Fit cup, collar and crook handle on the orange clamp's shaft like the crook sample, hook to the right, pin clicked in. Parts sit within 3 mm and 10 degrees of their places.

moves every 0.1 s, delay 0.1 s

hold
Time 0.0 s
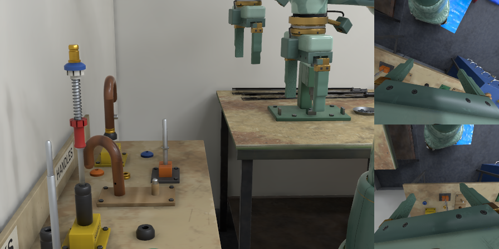C515 R539544563500600501522501402110e556459626 L556553483500600499523499403110e629498487

Le500500496
Le500500490
hold
hold
hold
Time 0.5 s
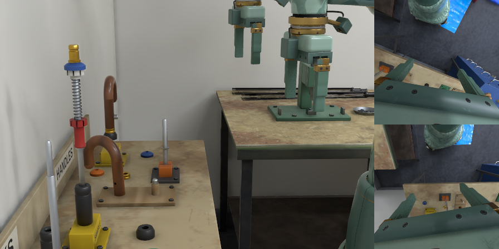C515 R539544562500600501522501402110e556459625 L556553483500600499523499403110e629498484

hold
B501501497
B502502489
B505503479
B507505469
B509507459
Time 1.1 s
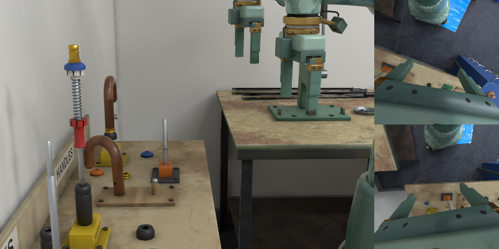C515 R539544565500600501518501402110e558459627 L553553485500600499519499402110e626498484

B511509450
B513510442
B515511434
B517511428
B518512423
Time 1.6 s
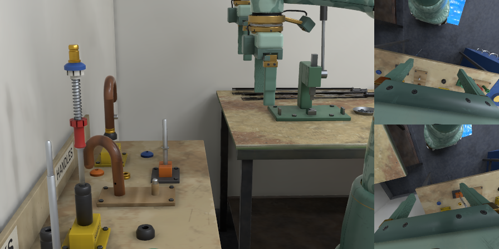C515 R539544577500600501500501400110e570459635 L539553496500600499502499400110e610498482

B519513419
B519513417
B519514416
B519514416
R501499500 L501499500 B520513416
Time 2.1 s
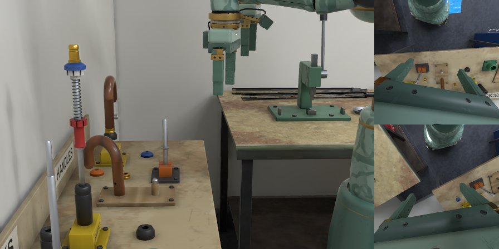C515 R545544599500600500469500405110e590459644 L519553522500600499470499405110e585498485

B519512420
B517512424
B516512429
B515511436
B513510443
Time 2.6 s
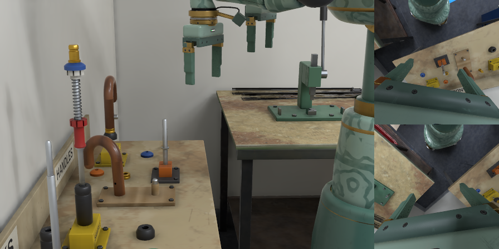C515 R556544615500600500444500417110e612459646 L510553548500600499445499417110e562498495

B511508451
B509506459
B507505469
B504504480
B502502489
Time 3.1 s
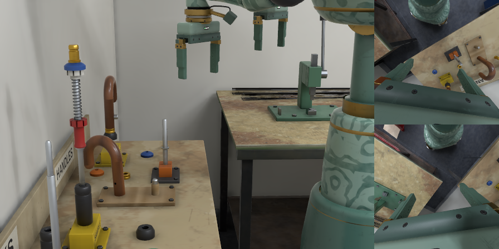C515 R563544623500600500432500427110e625459644 L507553563499600499433499426110e550498504

hold
hold
hold
hold
hold
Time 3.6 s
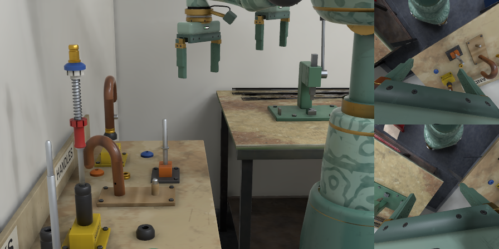C515 R564544623500600500431500428110e626459643 L508553564499600499432499427110e549498505

L497501488500499500497
L493503476500498500491
L489505462500497500500
L487506453500497500493
L486507448500497500500
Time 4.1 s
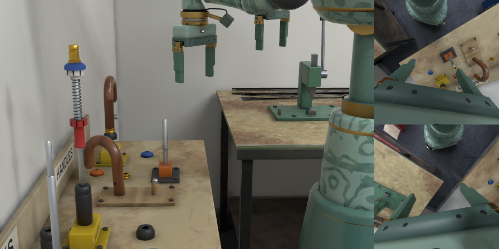C515 R564544623500600500431500428110e626459643 L504555553499600499434499425094e550499498

L485507447500496500494
L485507447500496500500
L485507447500496500494
L485507446500496500500
L485507447500496500494
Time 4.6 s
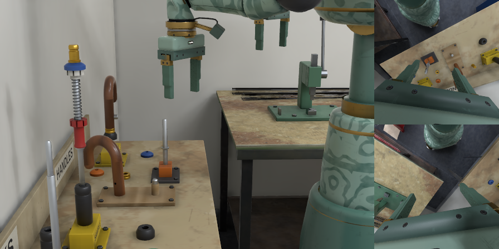C515 R564544623500600500431500428110e626459643 L497558526499600500439500421082e551499479

L485507447500496500500
L485507447500496500494
L486507447500496500500
L486507447499496500493
L485506447499496500500
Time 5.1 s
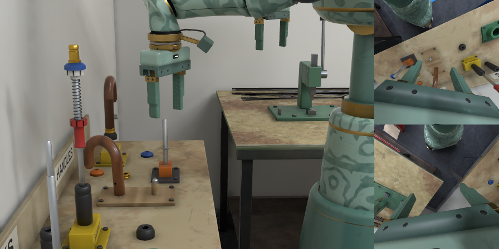C515 R564544623500600500431500428110e626459643 L489562498500600500445500416063e550494461

L485506447500496500495
L486506449500496500500
L487506454500497500500
L490505465500498500500
L494502478500498500500
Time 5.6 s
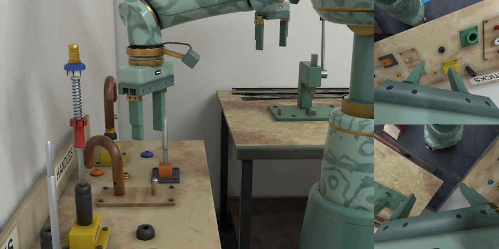C515 R564544623500600500431500428110e626459643 L482565474500600500450500413058e547488449

L498501489
L500500496499500500497
L500500500499500500497
hold
hold
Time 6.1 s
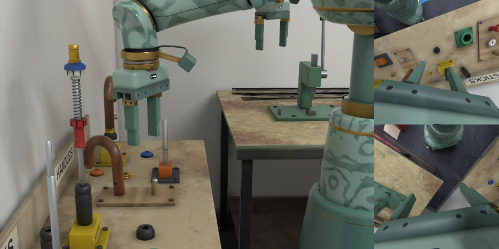C515 R564544623500600500431501428110e626459643 L481566468500600500452500412055e546487448

hold
R500501500 L500501500
R500506500e497501502 L501506500e498503496
R500513500e495505504 L501512500e497508492
R500519500e494511504 L500519499e496514491
R500524500e494515503 L500524500e495517493
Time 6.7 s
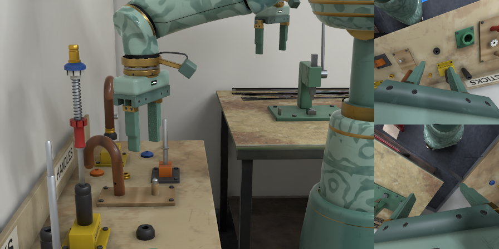C515 R564546623500600500431501428110e625460644 L481568468500600500452500412055e546489446

R500528500e494518501 L500528500e494518496
R501526500e496518501 L501526500e495517496
R500522500e497518502 L500522500e496517496
R500520500e497517502 L500520500e497517495
R500521499e497518502 L500521500e497517496
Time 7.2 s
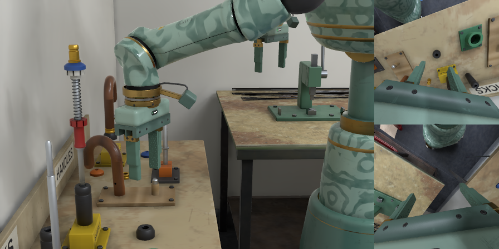C515 R564560623501600500431501428110e622469645 L481582468500600500452500412055e543498444

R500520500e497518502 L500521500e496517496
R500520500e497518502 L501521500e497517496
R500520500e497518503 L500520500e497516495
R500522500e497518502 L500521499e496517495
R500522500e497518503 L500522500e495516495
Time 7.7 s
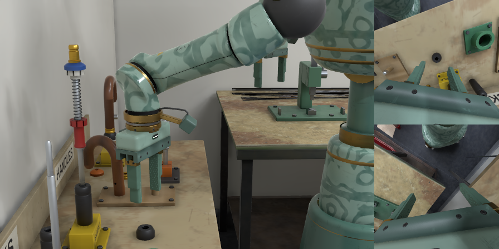C515 R564572623501600500431500428110e621479646 L481594468500600500452500412055e541507442

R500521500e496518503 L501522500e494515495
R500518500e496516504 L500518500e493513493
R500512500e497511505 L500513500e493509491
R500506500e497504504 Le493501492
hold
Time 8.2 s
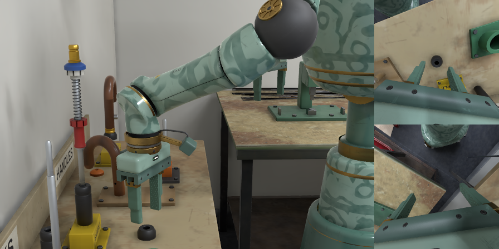C515 R564581623501600500431501428110e619487648 L481603468500600500452500412055e538514439

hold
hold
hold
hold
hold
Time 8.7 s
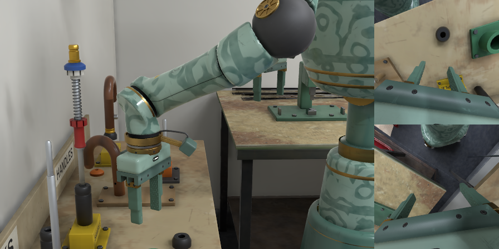C515 R564581623501600500431500428110e618487648 L481603468500600500452500412055e537513438

L510500495
L520500489500500500495
L532500483
L537502481501500500497
L533512483
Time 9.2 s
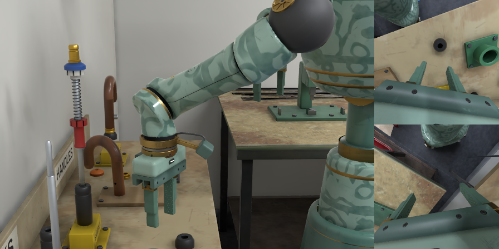C515 R564581623501600500431501428110e618487648 L488603465500600500452500412050e542511433

L522522489
R500500500 L511524495
L503519499
L500510500
hold
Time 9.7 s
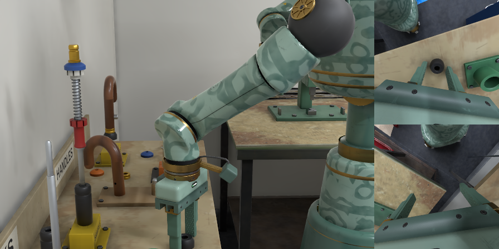C515 R564581623501600500431501428110e618487648 L498612460500600501452501412047e549512433

L500500500
L500500500500500500484
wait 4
L500500500500500500496
hold
hold
L500488501
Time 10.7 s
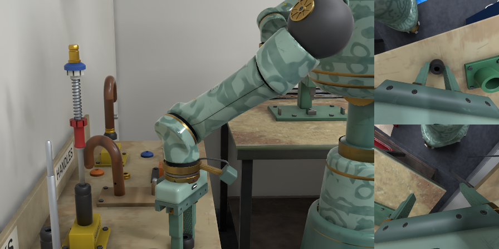C515 R564581623501600500431501428110e618487648 L498613459500600500452500412035e549513434

L500475504
L498466516
L497464529e496493495
L495468541
L493472548
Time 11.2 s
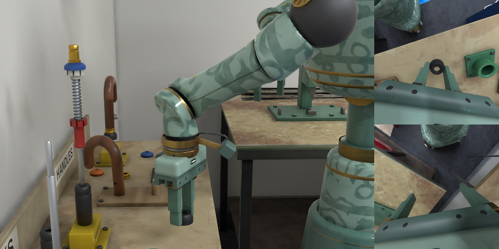C515 R564581623501600500431501428110e618487648 L497601466500600500451500413035e549508430

L493475551
L494476550
L494476550
L494476550e478515525
L493476551e477516529
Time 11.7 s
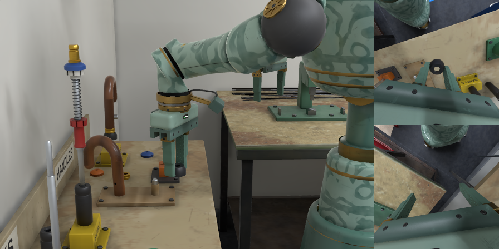C515 R564581623501600500431501428110e618487648 L494588491500600500452500412035e539513437

L494476551500500500500e475516532
L494477551e474515536
L494479552e476514540
L493483554e478513545
L494488554e481512549
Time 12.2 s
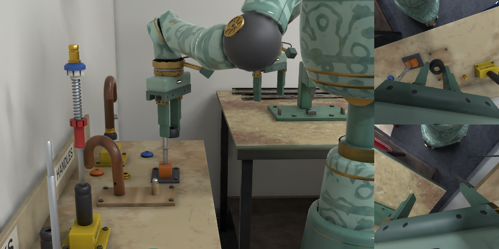C515 R564581623501600500431501428110e618487648 L490576517500600500452500412035e526521454

L494493552e486510549
L495496548e490508546
L496498537
L497499524
L499499511
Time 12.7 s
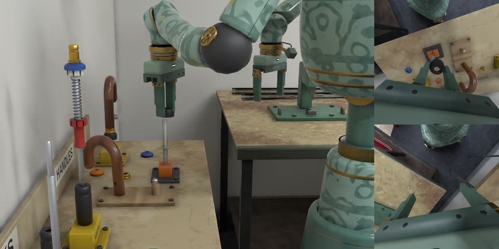C515 R564581623501600500431501428110e618487648 L487572543500600500452500412035e519526478

hold
hold
L500500499
L499502499
L498511500500500501500
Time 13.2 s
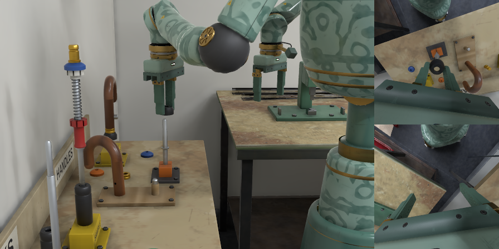C515 R564581623501600500431501428110e618487648 L487572545500600500452500412035e518526481

L497519500
L498519500
L499515500
L500520501
L500528500
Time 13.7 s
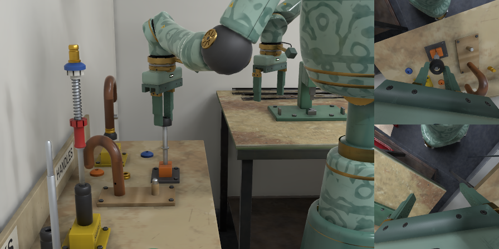C515 R564581623501600500431501428110e618487648 L486580546499600500452500412035e520527481

L500534500
L501535500
L501527500
L500515500
L500505500
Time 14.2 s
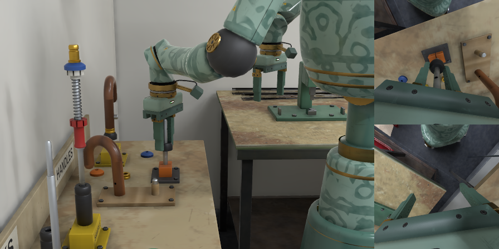C515 R564581623501600500431501428110e618487648 L486595546500600500452499412035e522529484

hold
hold
L500500500
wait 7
L500500500500500500515
hold
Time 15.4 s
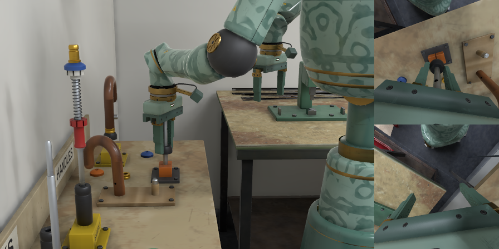C515 R564581623501600500431501428110e618487648 L485597546499600500452500412035e522529484

hold
L500493500500501500500
L501483499500502500500
L501470499500503500500
L500459499500504500497
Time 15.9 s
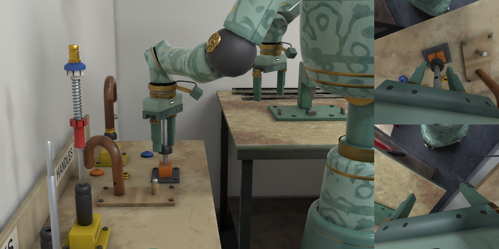C515 R564581623501600500431501428110e618487648 L486594546499600500451500413050e522529484

L493459499500506500500
L483468499500508499500
L472489499500508499500
L463511498500507500500
L461528497500506500500
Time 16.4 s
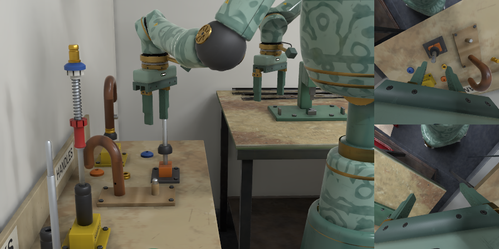C515 R564581623501600500431501428110e618487648 L479578545499600501441500419047e516525482

L463535498500506500500
L471538498500506500500
L479541499500506501500
L488536499500505501500
L495526500500503501500
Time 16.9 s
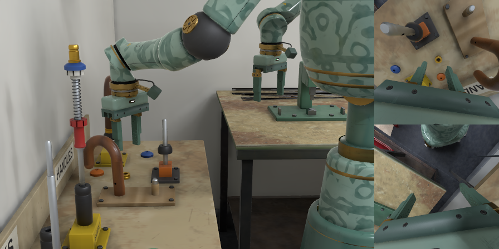C515 R564581623501600500431501428110e618487648 L463596544501600500433501426047e510522493

L499514500501502501500
L500506500
hold
hold
L501501500500500500493
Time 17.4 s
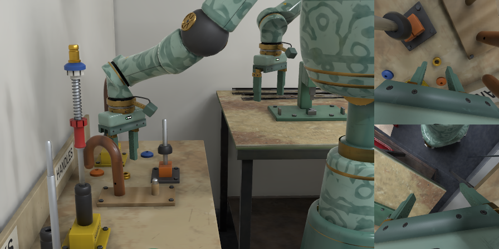C515 R564581623501600500431501428110e618487648 L461603544500600501431501428047e510521498

L500510499499500500500
L500520499499500500496
L500523500
L500519500500500501500
L500511500
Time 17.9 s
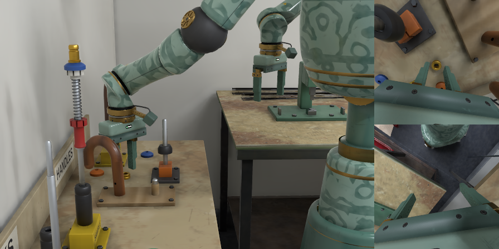C515 R564581623501600500431501428110e618487648 L461609544501600500431500428036e510520504

hold
hold
L500499500500500500485
hold
hold
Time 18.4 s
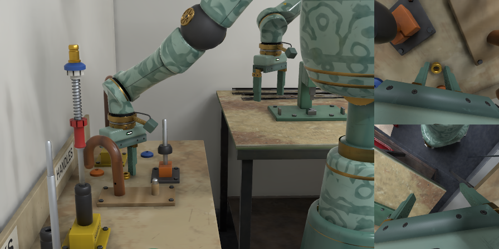C515 R564581623501600500431501428110e618487648 L461613544500600500431500428036e510519507

hold
hold
L501500500500500500495
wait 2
L500487500
L501473500
L503459499
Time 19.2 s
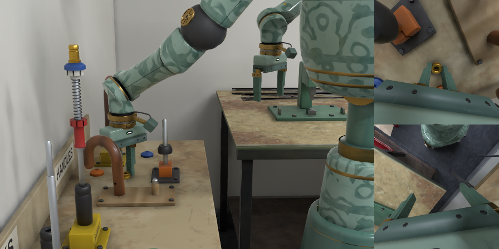C515 R564581623501600500431501428110e618487648 L461613544500600500431500428025e510520505

L505449499
L507444499
L511444500
L521449501
L530454501e502500480
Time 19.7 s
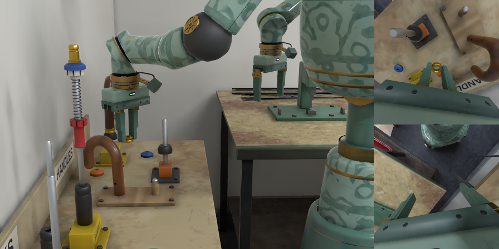C515 R564581623501600500431501428110e618487648 L464589544499600500431499428024e511522489

L540469501
L545483502
L539493502
L527498501
L514500500
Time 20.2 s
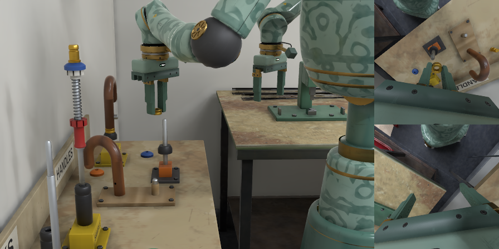C515 R564581623501600500431501428110e618487648 L483572545499600500431499428024e515524480

hold
hold
hold
L499503501500500499500
L499507501
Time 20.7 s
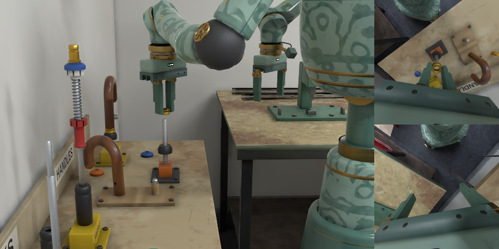C515 R564581623501600500431501428110e618487648 L486572545500600500431500428024e516525480

L500510500
L500512500
L500519500
L501526500
L500532500
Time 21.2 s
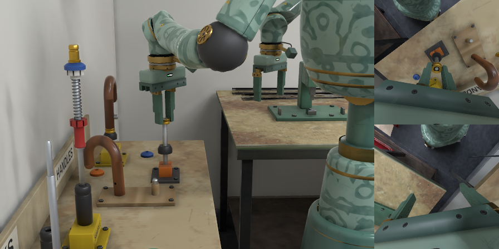C515 R564581623501600500431501428110e618487648 L486580545501600499431500428025e517526481

L500532500
L501525500
L501514500
hold
L500501500
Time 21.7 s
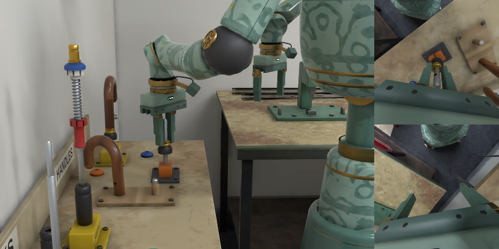C515 R564581623501600500431501428110e618487648 L486592546500600500431500428025e520527483

hold
hold
L500500500
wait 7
L500500500500500500515
hold
hold
hold
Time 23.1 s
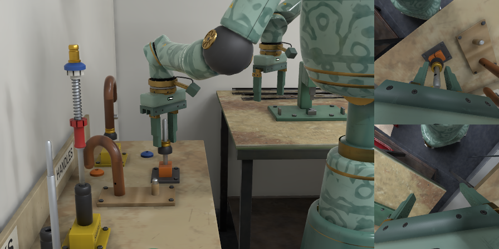C515 R564581623501600500431501428110e618487648 L486593546501600500431500428039e520527483

L501496500
L501486499
L499473498500500500504
L497459496
L493453491500499500503
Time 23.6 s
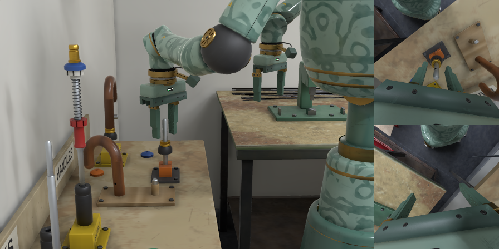C515 R564581623501600500431501428110e618487648 L486585545500600500431500428043e519527481

L481466477499494499500
L470484463499490498500
L464497455499489498500
L464500454499489498505e494489478
L465501456498489498500
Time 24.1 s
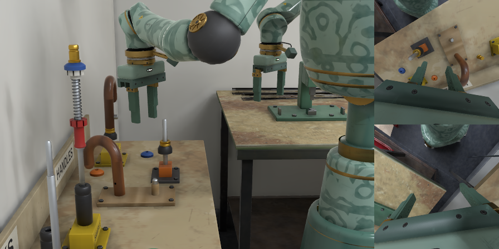C515 R564581623501600500431501428110e618487648 L473573530502600499440501420052e513521471

L469502460498490499500
L475501469499493500500
L484501479499496500500
L493500489499498500500
hold
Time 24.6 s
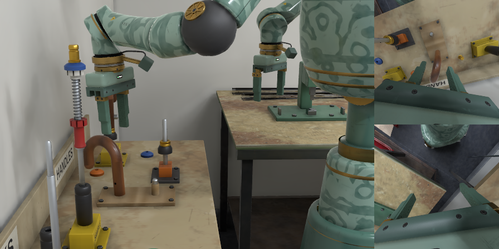C515 R564581623501600500431501428110e618487648 L461574513505600498452500412051e511516464

hold
L500500500500500500500
L500500500
L500502501500500500495
L499513501
L498527502500499500492
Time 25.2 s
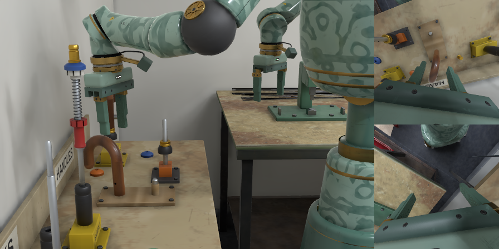C515 R564581623501600500431501428110e618487648 L461574513505600498452500412051e510516464

L498540501
L499544501500500500496
L501537500
L501525499
L501512499
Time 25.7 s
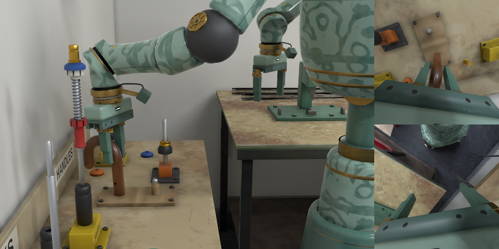C515 R564581623501600500431501428110e618487648 L460593513506600497453500412034e513520472

hold
hold
L500499500500500500480
hold
hold
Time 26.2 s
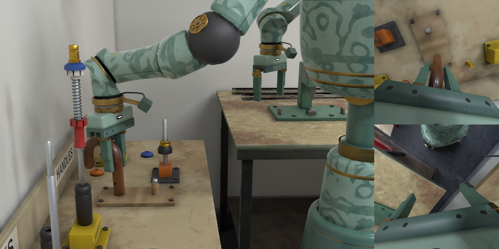C515 R564581623501600500431501428110e618487648 L460596513505600497452500412034e513521473

hold
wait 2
L500489500
L500477500500500501500
L501470501500503501500
L502467502500507501500
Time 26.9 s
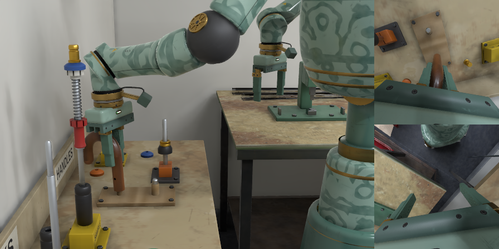C515 R564581623501600500431501428110e618487648 L460592513505600497452500412024e513520471

L504464504500513500500e496493490
L505462506501517500500e495492491
L506461507501518500500e493490491
L507462508501519500500e490489492
L509466511501519499500e490490495
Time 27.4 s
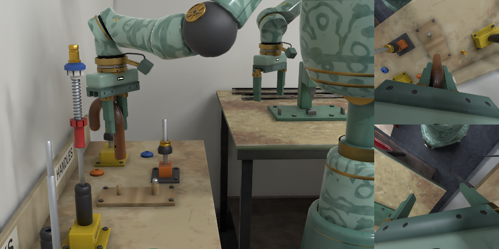C515 R564581623501600500431501428110e618487648 L462573516503600497434500425024e511516465

L512471514501519499500e491492499
L515477519501519500500
L518483522501520500500
L521488526501519500500
L523493528501519500500
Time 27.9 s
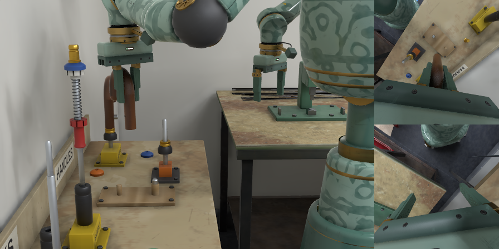C515 R564581623501600500431501428110e618487648 L469559524502600498412500452024e507513465

L525497531502519500500e502509519
L526499531502519501500e504511521
L526499531501518501500e504510521
L523499528501516500500e503508520
L518499521501512500500
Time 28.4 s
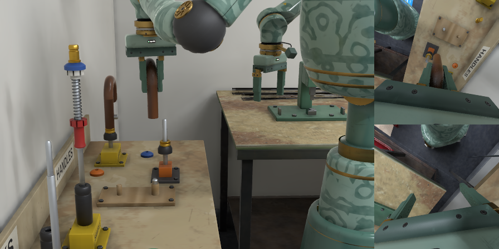C515 R564581623501600500431501428110e618487648 L481558540500600499401500484024e507516474

L512500514501508500500
L506499506501504500500
hold
hold
hold
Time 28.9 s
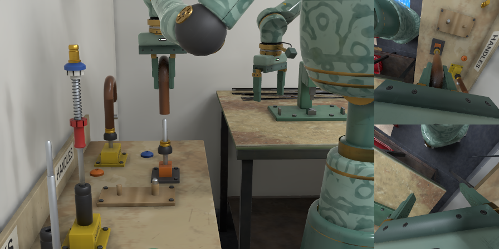C515 R564581623501600500431501428110e618487648 L486558546500600500400500497024e508518479

L500504500500501500500
L500507501499501501500
L500510501
L500510500
L501515500
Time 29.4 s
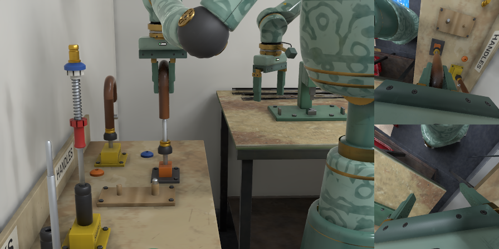C515 R564581623501600500431501428110e618487648 L486560547499600499400499498024e509519479

L501521500
L501525500
L500525500e513510502
L500520500
L500513499
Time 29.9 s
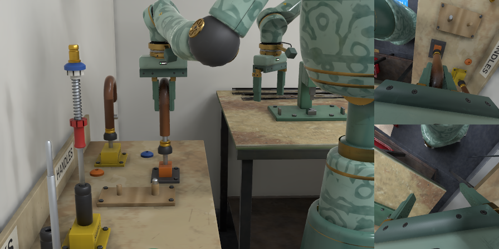C515 R564581623501600500431501428110e618487648 L486573547500600499400500498024e514523480

L500506500
hold
hold
L501500499500500500514
hold
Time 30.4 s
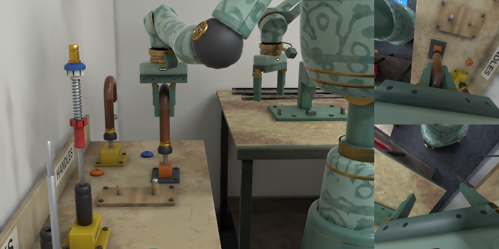C515 R564581623501600500431501428110e618487648 L486575547499600499400499498027e515524481

hold
hold
L500500498
L500500488
L500500476501500500496
L500503466504500499500
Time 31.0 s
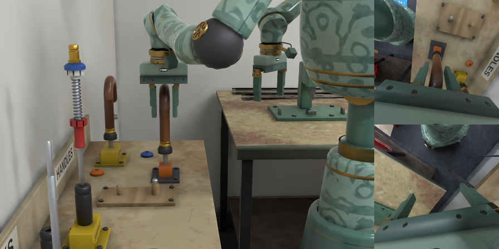C515 R564581623501600500431500428110e618487648 L486575545499600499400499498038e515524479

L499507463508500499500
L498510467513500500500
L497513474517500500497e523494457
L495514478519500500500e526495463
L495514478519500500500
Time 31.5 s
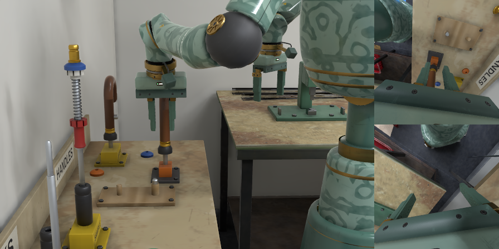C515 R564581623501600500431500428110e618487648 L486579529500599516400500498031e522520457

L495514477519499501500
L495515478520499501497
L496515481520500500500
L496516483519500500500
L497518489518500501500
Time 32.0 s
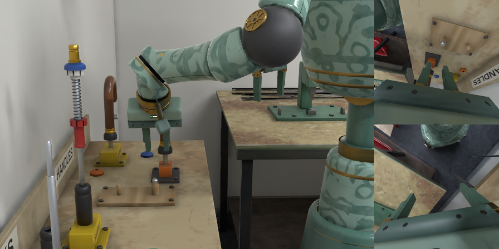C515 R564581623501600500431500428110e618487648 L483586518500589546400501498028e535518444

L498519493517500501500
L499516497513500501500
L500511500508500501500
L500505501504500501500
hold
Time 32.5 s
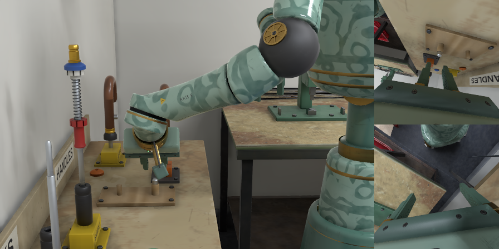C515 R564581623501600500431501428110e618487648 L482595514499572570400500498028e541523447

L500500500500500500500
hold
L500501500500500500496
L500507501
L500515502
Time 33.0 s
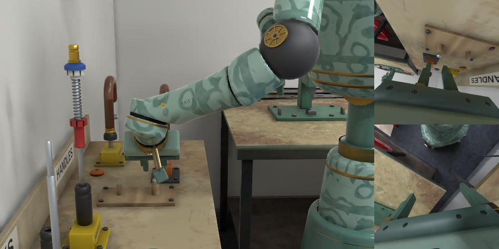C515 R564581623501600500431501428110e618487648 L482596514499571571400500498024e541523448

L500517502
L500514501
L500507500
L500502499499500500497
hold
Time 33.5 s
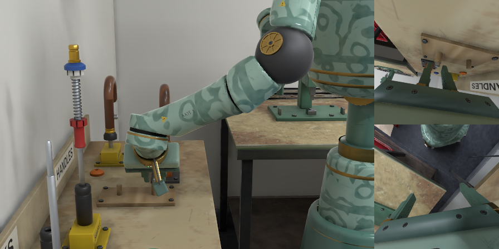C515 R564581623501600500431501428110e618487648 L482603515499570571400500498024e540526453

L500500500500500500479
hold
hold
hold
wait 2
L500489500
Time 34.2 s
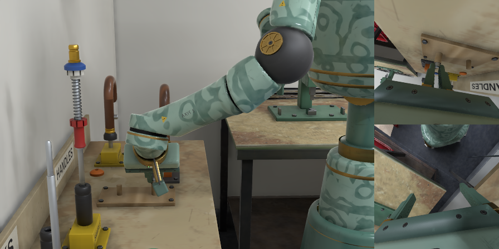C515 R564581623501600500431501428110e618487648 L482603515499571571400500499010e540526453

L500479500
L500477499498502502500
L501480499496504505500
L501484499493507508500
L501486499490510509500
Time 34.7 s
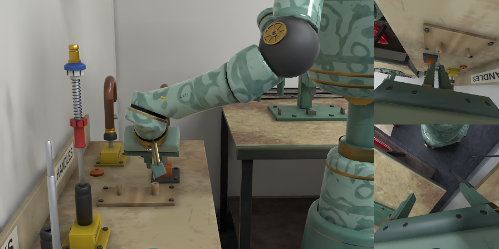C515 R564581623501600500431501428110e618487648 L482594514498574568400495502010e541522447

L502489501488512511500e495492492
L505493504488512511500
L508497508489512511500
L508498510489511511500
L509499511489511511500
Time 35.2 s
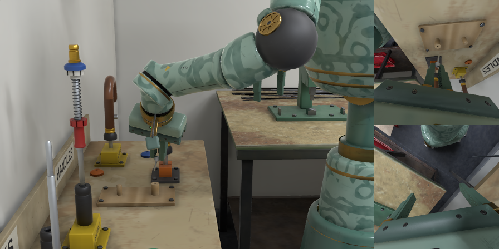C515 R564581623501600500431501428110e618487648 L484590516496585553405481523010e539519443

L509500511488512511500
L509500511488512511500
L509499511489511511500e505509510
L509499511489511511500
L509500511489511511500
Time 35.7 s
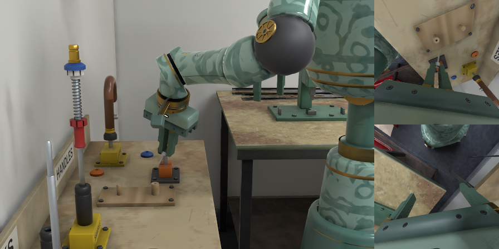C515 R564581623501600500431501428110e618487648 L489590522486593535418469549010e539521446

L509499511488511512500
L509499512488512512500
L508499511489512511500
L508498511489512511500
L509498511489511511500
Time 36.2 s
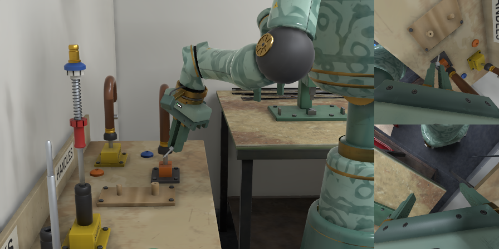C515 R564581623501600500431501428110e618487648 L492590527474594520436467569010e541526453

L509498512489511511500
L508498512488511511500
L508498512488511511500
L508498512489512511500
L508497512489512511500
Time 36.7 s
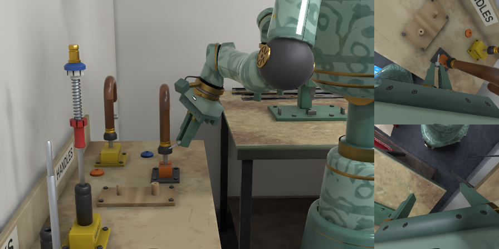C515 R564581623501600500431501428110e618487648 L497589534456590506460474588010e543530461

L507497512489511512500
L506496512489511512500
L505495513488511511500
L504493513489511511500
L503493513489511510500
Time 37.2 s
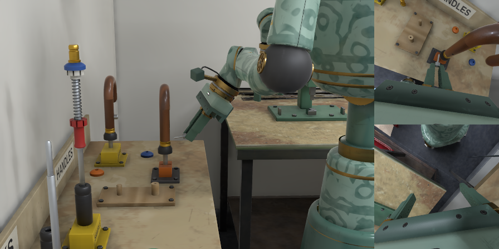C515 R564581623501600500431501428110e618487648 L500587541440580499483488598010e544533469

L502493511490510510500
L501494509493508507500
L501496506496505504500
L500498503498502502500
hold
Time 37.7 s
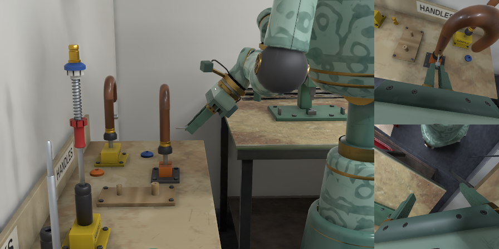C515 R564581623501600500431501428110e618487648 L501584545430571498497500600010e543535475

hold
hold
L497501499500500499500
L494502499
L492502500500500499500
L493501500
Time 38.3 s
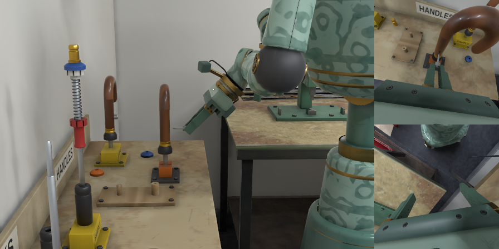C515 R564581623501600500431501428110e618487648 L499584546430571498498501600010e543535475

L492500500
L491499500
L490499500
L490500499
L491500499
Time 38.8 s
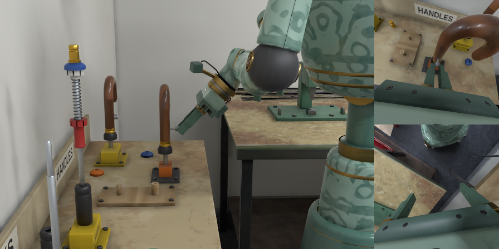C515 R564581623501600500431501428110e618487648 L494584546430572498498501600010e540534476

L494500500
L497500500
hold
hold
L500500500500500500510
L500500500500500500508
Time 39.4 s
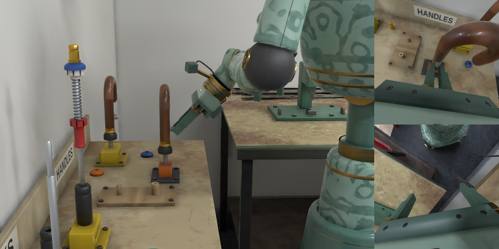C515 R564581623501600500431501428110e618487648 L492584545430572498498500600010e538534476

hold
hold
L501499500
L505499500
L509499500
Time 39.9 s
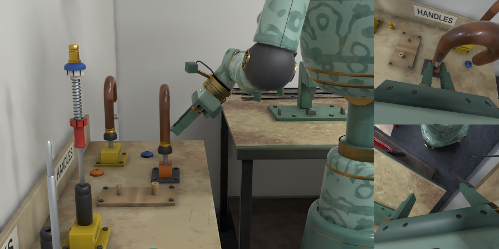C515 R564581623501600500431501428110e618487648 L492584546430572498498500600018e538534476

L508500500
L505500499
L502500499
hold
hold
L500500500500500500482
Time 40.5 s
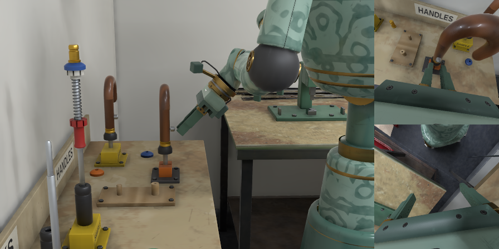C515 R564581623501600500431501428110e618487648 L495584545430572498498501600018e540534475

hold
hold
L500499500
L499499500
L496499500
L494500500
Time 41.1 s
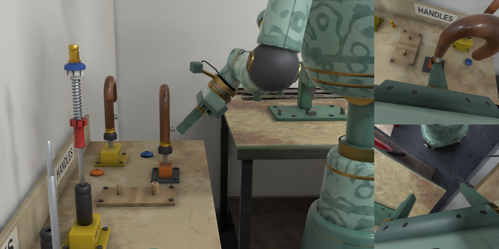C515 R564581623501600500431501428110e618487648 L495584546430572498498501600000e540534475

L493500499
L491500499
L489499499
L487499499
L485500498
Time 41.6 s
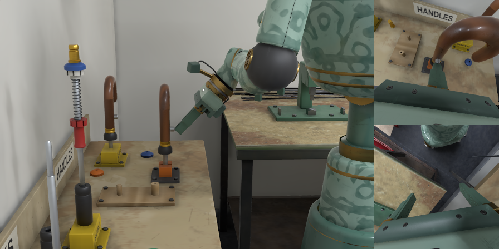C515 R565581623500600500431500428110e619487648 L494585546431573498498500600000e539534476

L485500498
hold
hold
L492499498
L498499498
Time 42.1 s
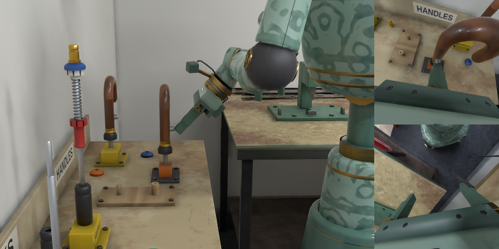C515 R565581623500600500431500428110e618487648 L494585546432573499498500600000e538534476

L501500498
L503500499500500501519
L503500500
hold
hold
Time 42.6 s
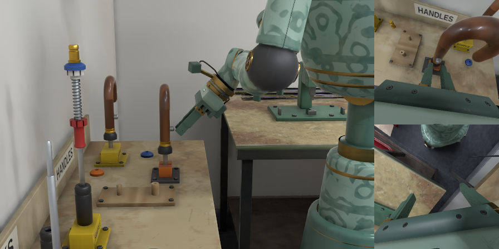C515 R564581623501600500431501428110e618487648 L494585545431572498498500600019e539534475

hold
L496499500
L493499500
L493500499
L496500499
hold
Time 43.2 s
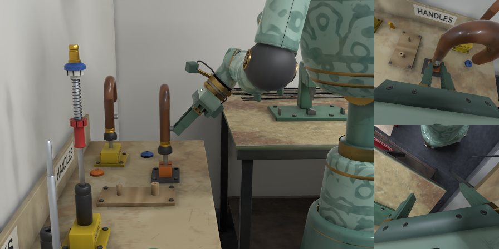C515 R564581623501600500431501428110e618487648 L492584545431572498498500600019e538534475

hold
L500500500500500500489
hold
hold
hold
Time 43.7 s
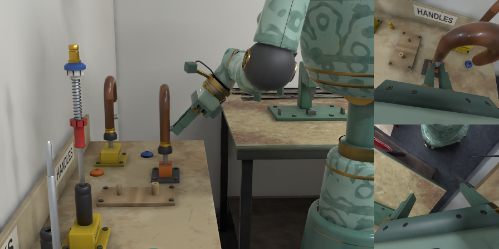C515 R564581623501600500431501428110e618487648 L492584545431572498498500600011e538534475

L500500500500500500497
L502500500500500500497
L503500500500500500497
L503500500500500500497
L503500500500500500497
L503500500500500500497
L503500500500500499497
L503500500500500499497
L503500500500500499504
L502500500
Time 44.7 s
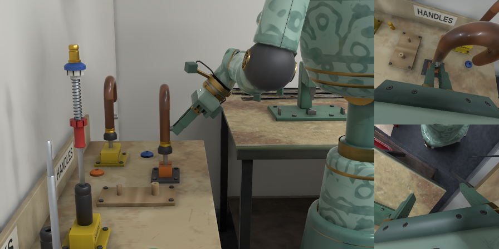C515 R564581623501600500431501428110e618487648 L492584545430572498498500600011e538534475

L501500500500500500511
hold
hold
hold
L502499500
L512497499
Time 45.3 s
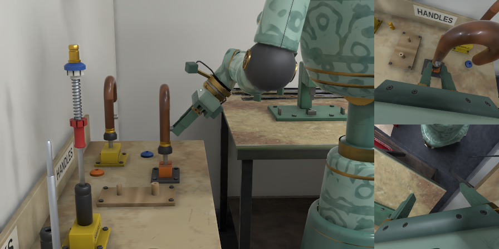C515 R564581623501600500431501428110e618487648 L492585546430572498498501600022e538534476

L522493497500500500517
L524477491
L518461484500500500527
L513453481
L509454481499500500506
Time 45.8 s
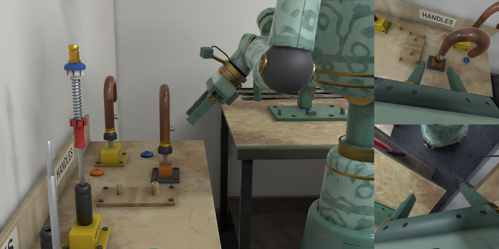C515 R564581623501600500431500428110e618487648 L502573541431572499498500600054e545534471

L506463485
L504475489
L502487494500499501500
hold
hold
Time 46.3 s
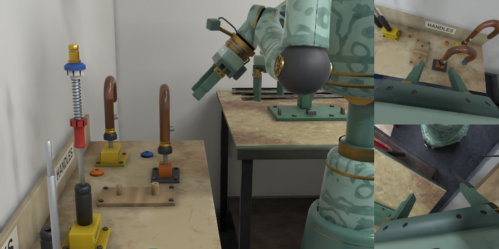C515 R564581623501600500431501428110e618487648 L505559536431572498498501600060e551533466

hold
hold
hold
hold
hold
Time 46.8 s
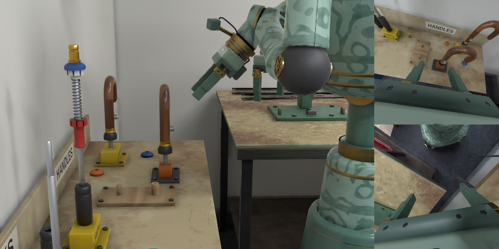C515 R564581623501600500431501428110e618487648 L505559536430572498498501600060e551534466

hold
hold
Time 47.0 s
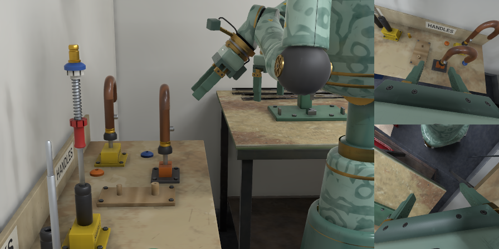C515 R564581623501600500431501428110e618487648 L505559536430572498498501600060e551534466

hold
hold
hold
hold
hold
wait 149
done
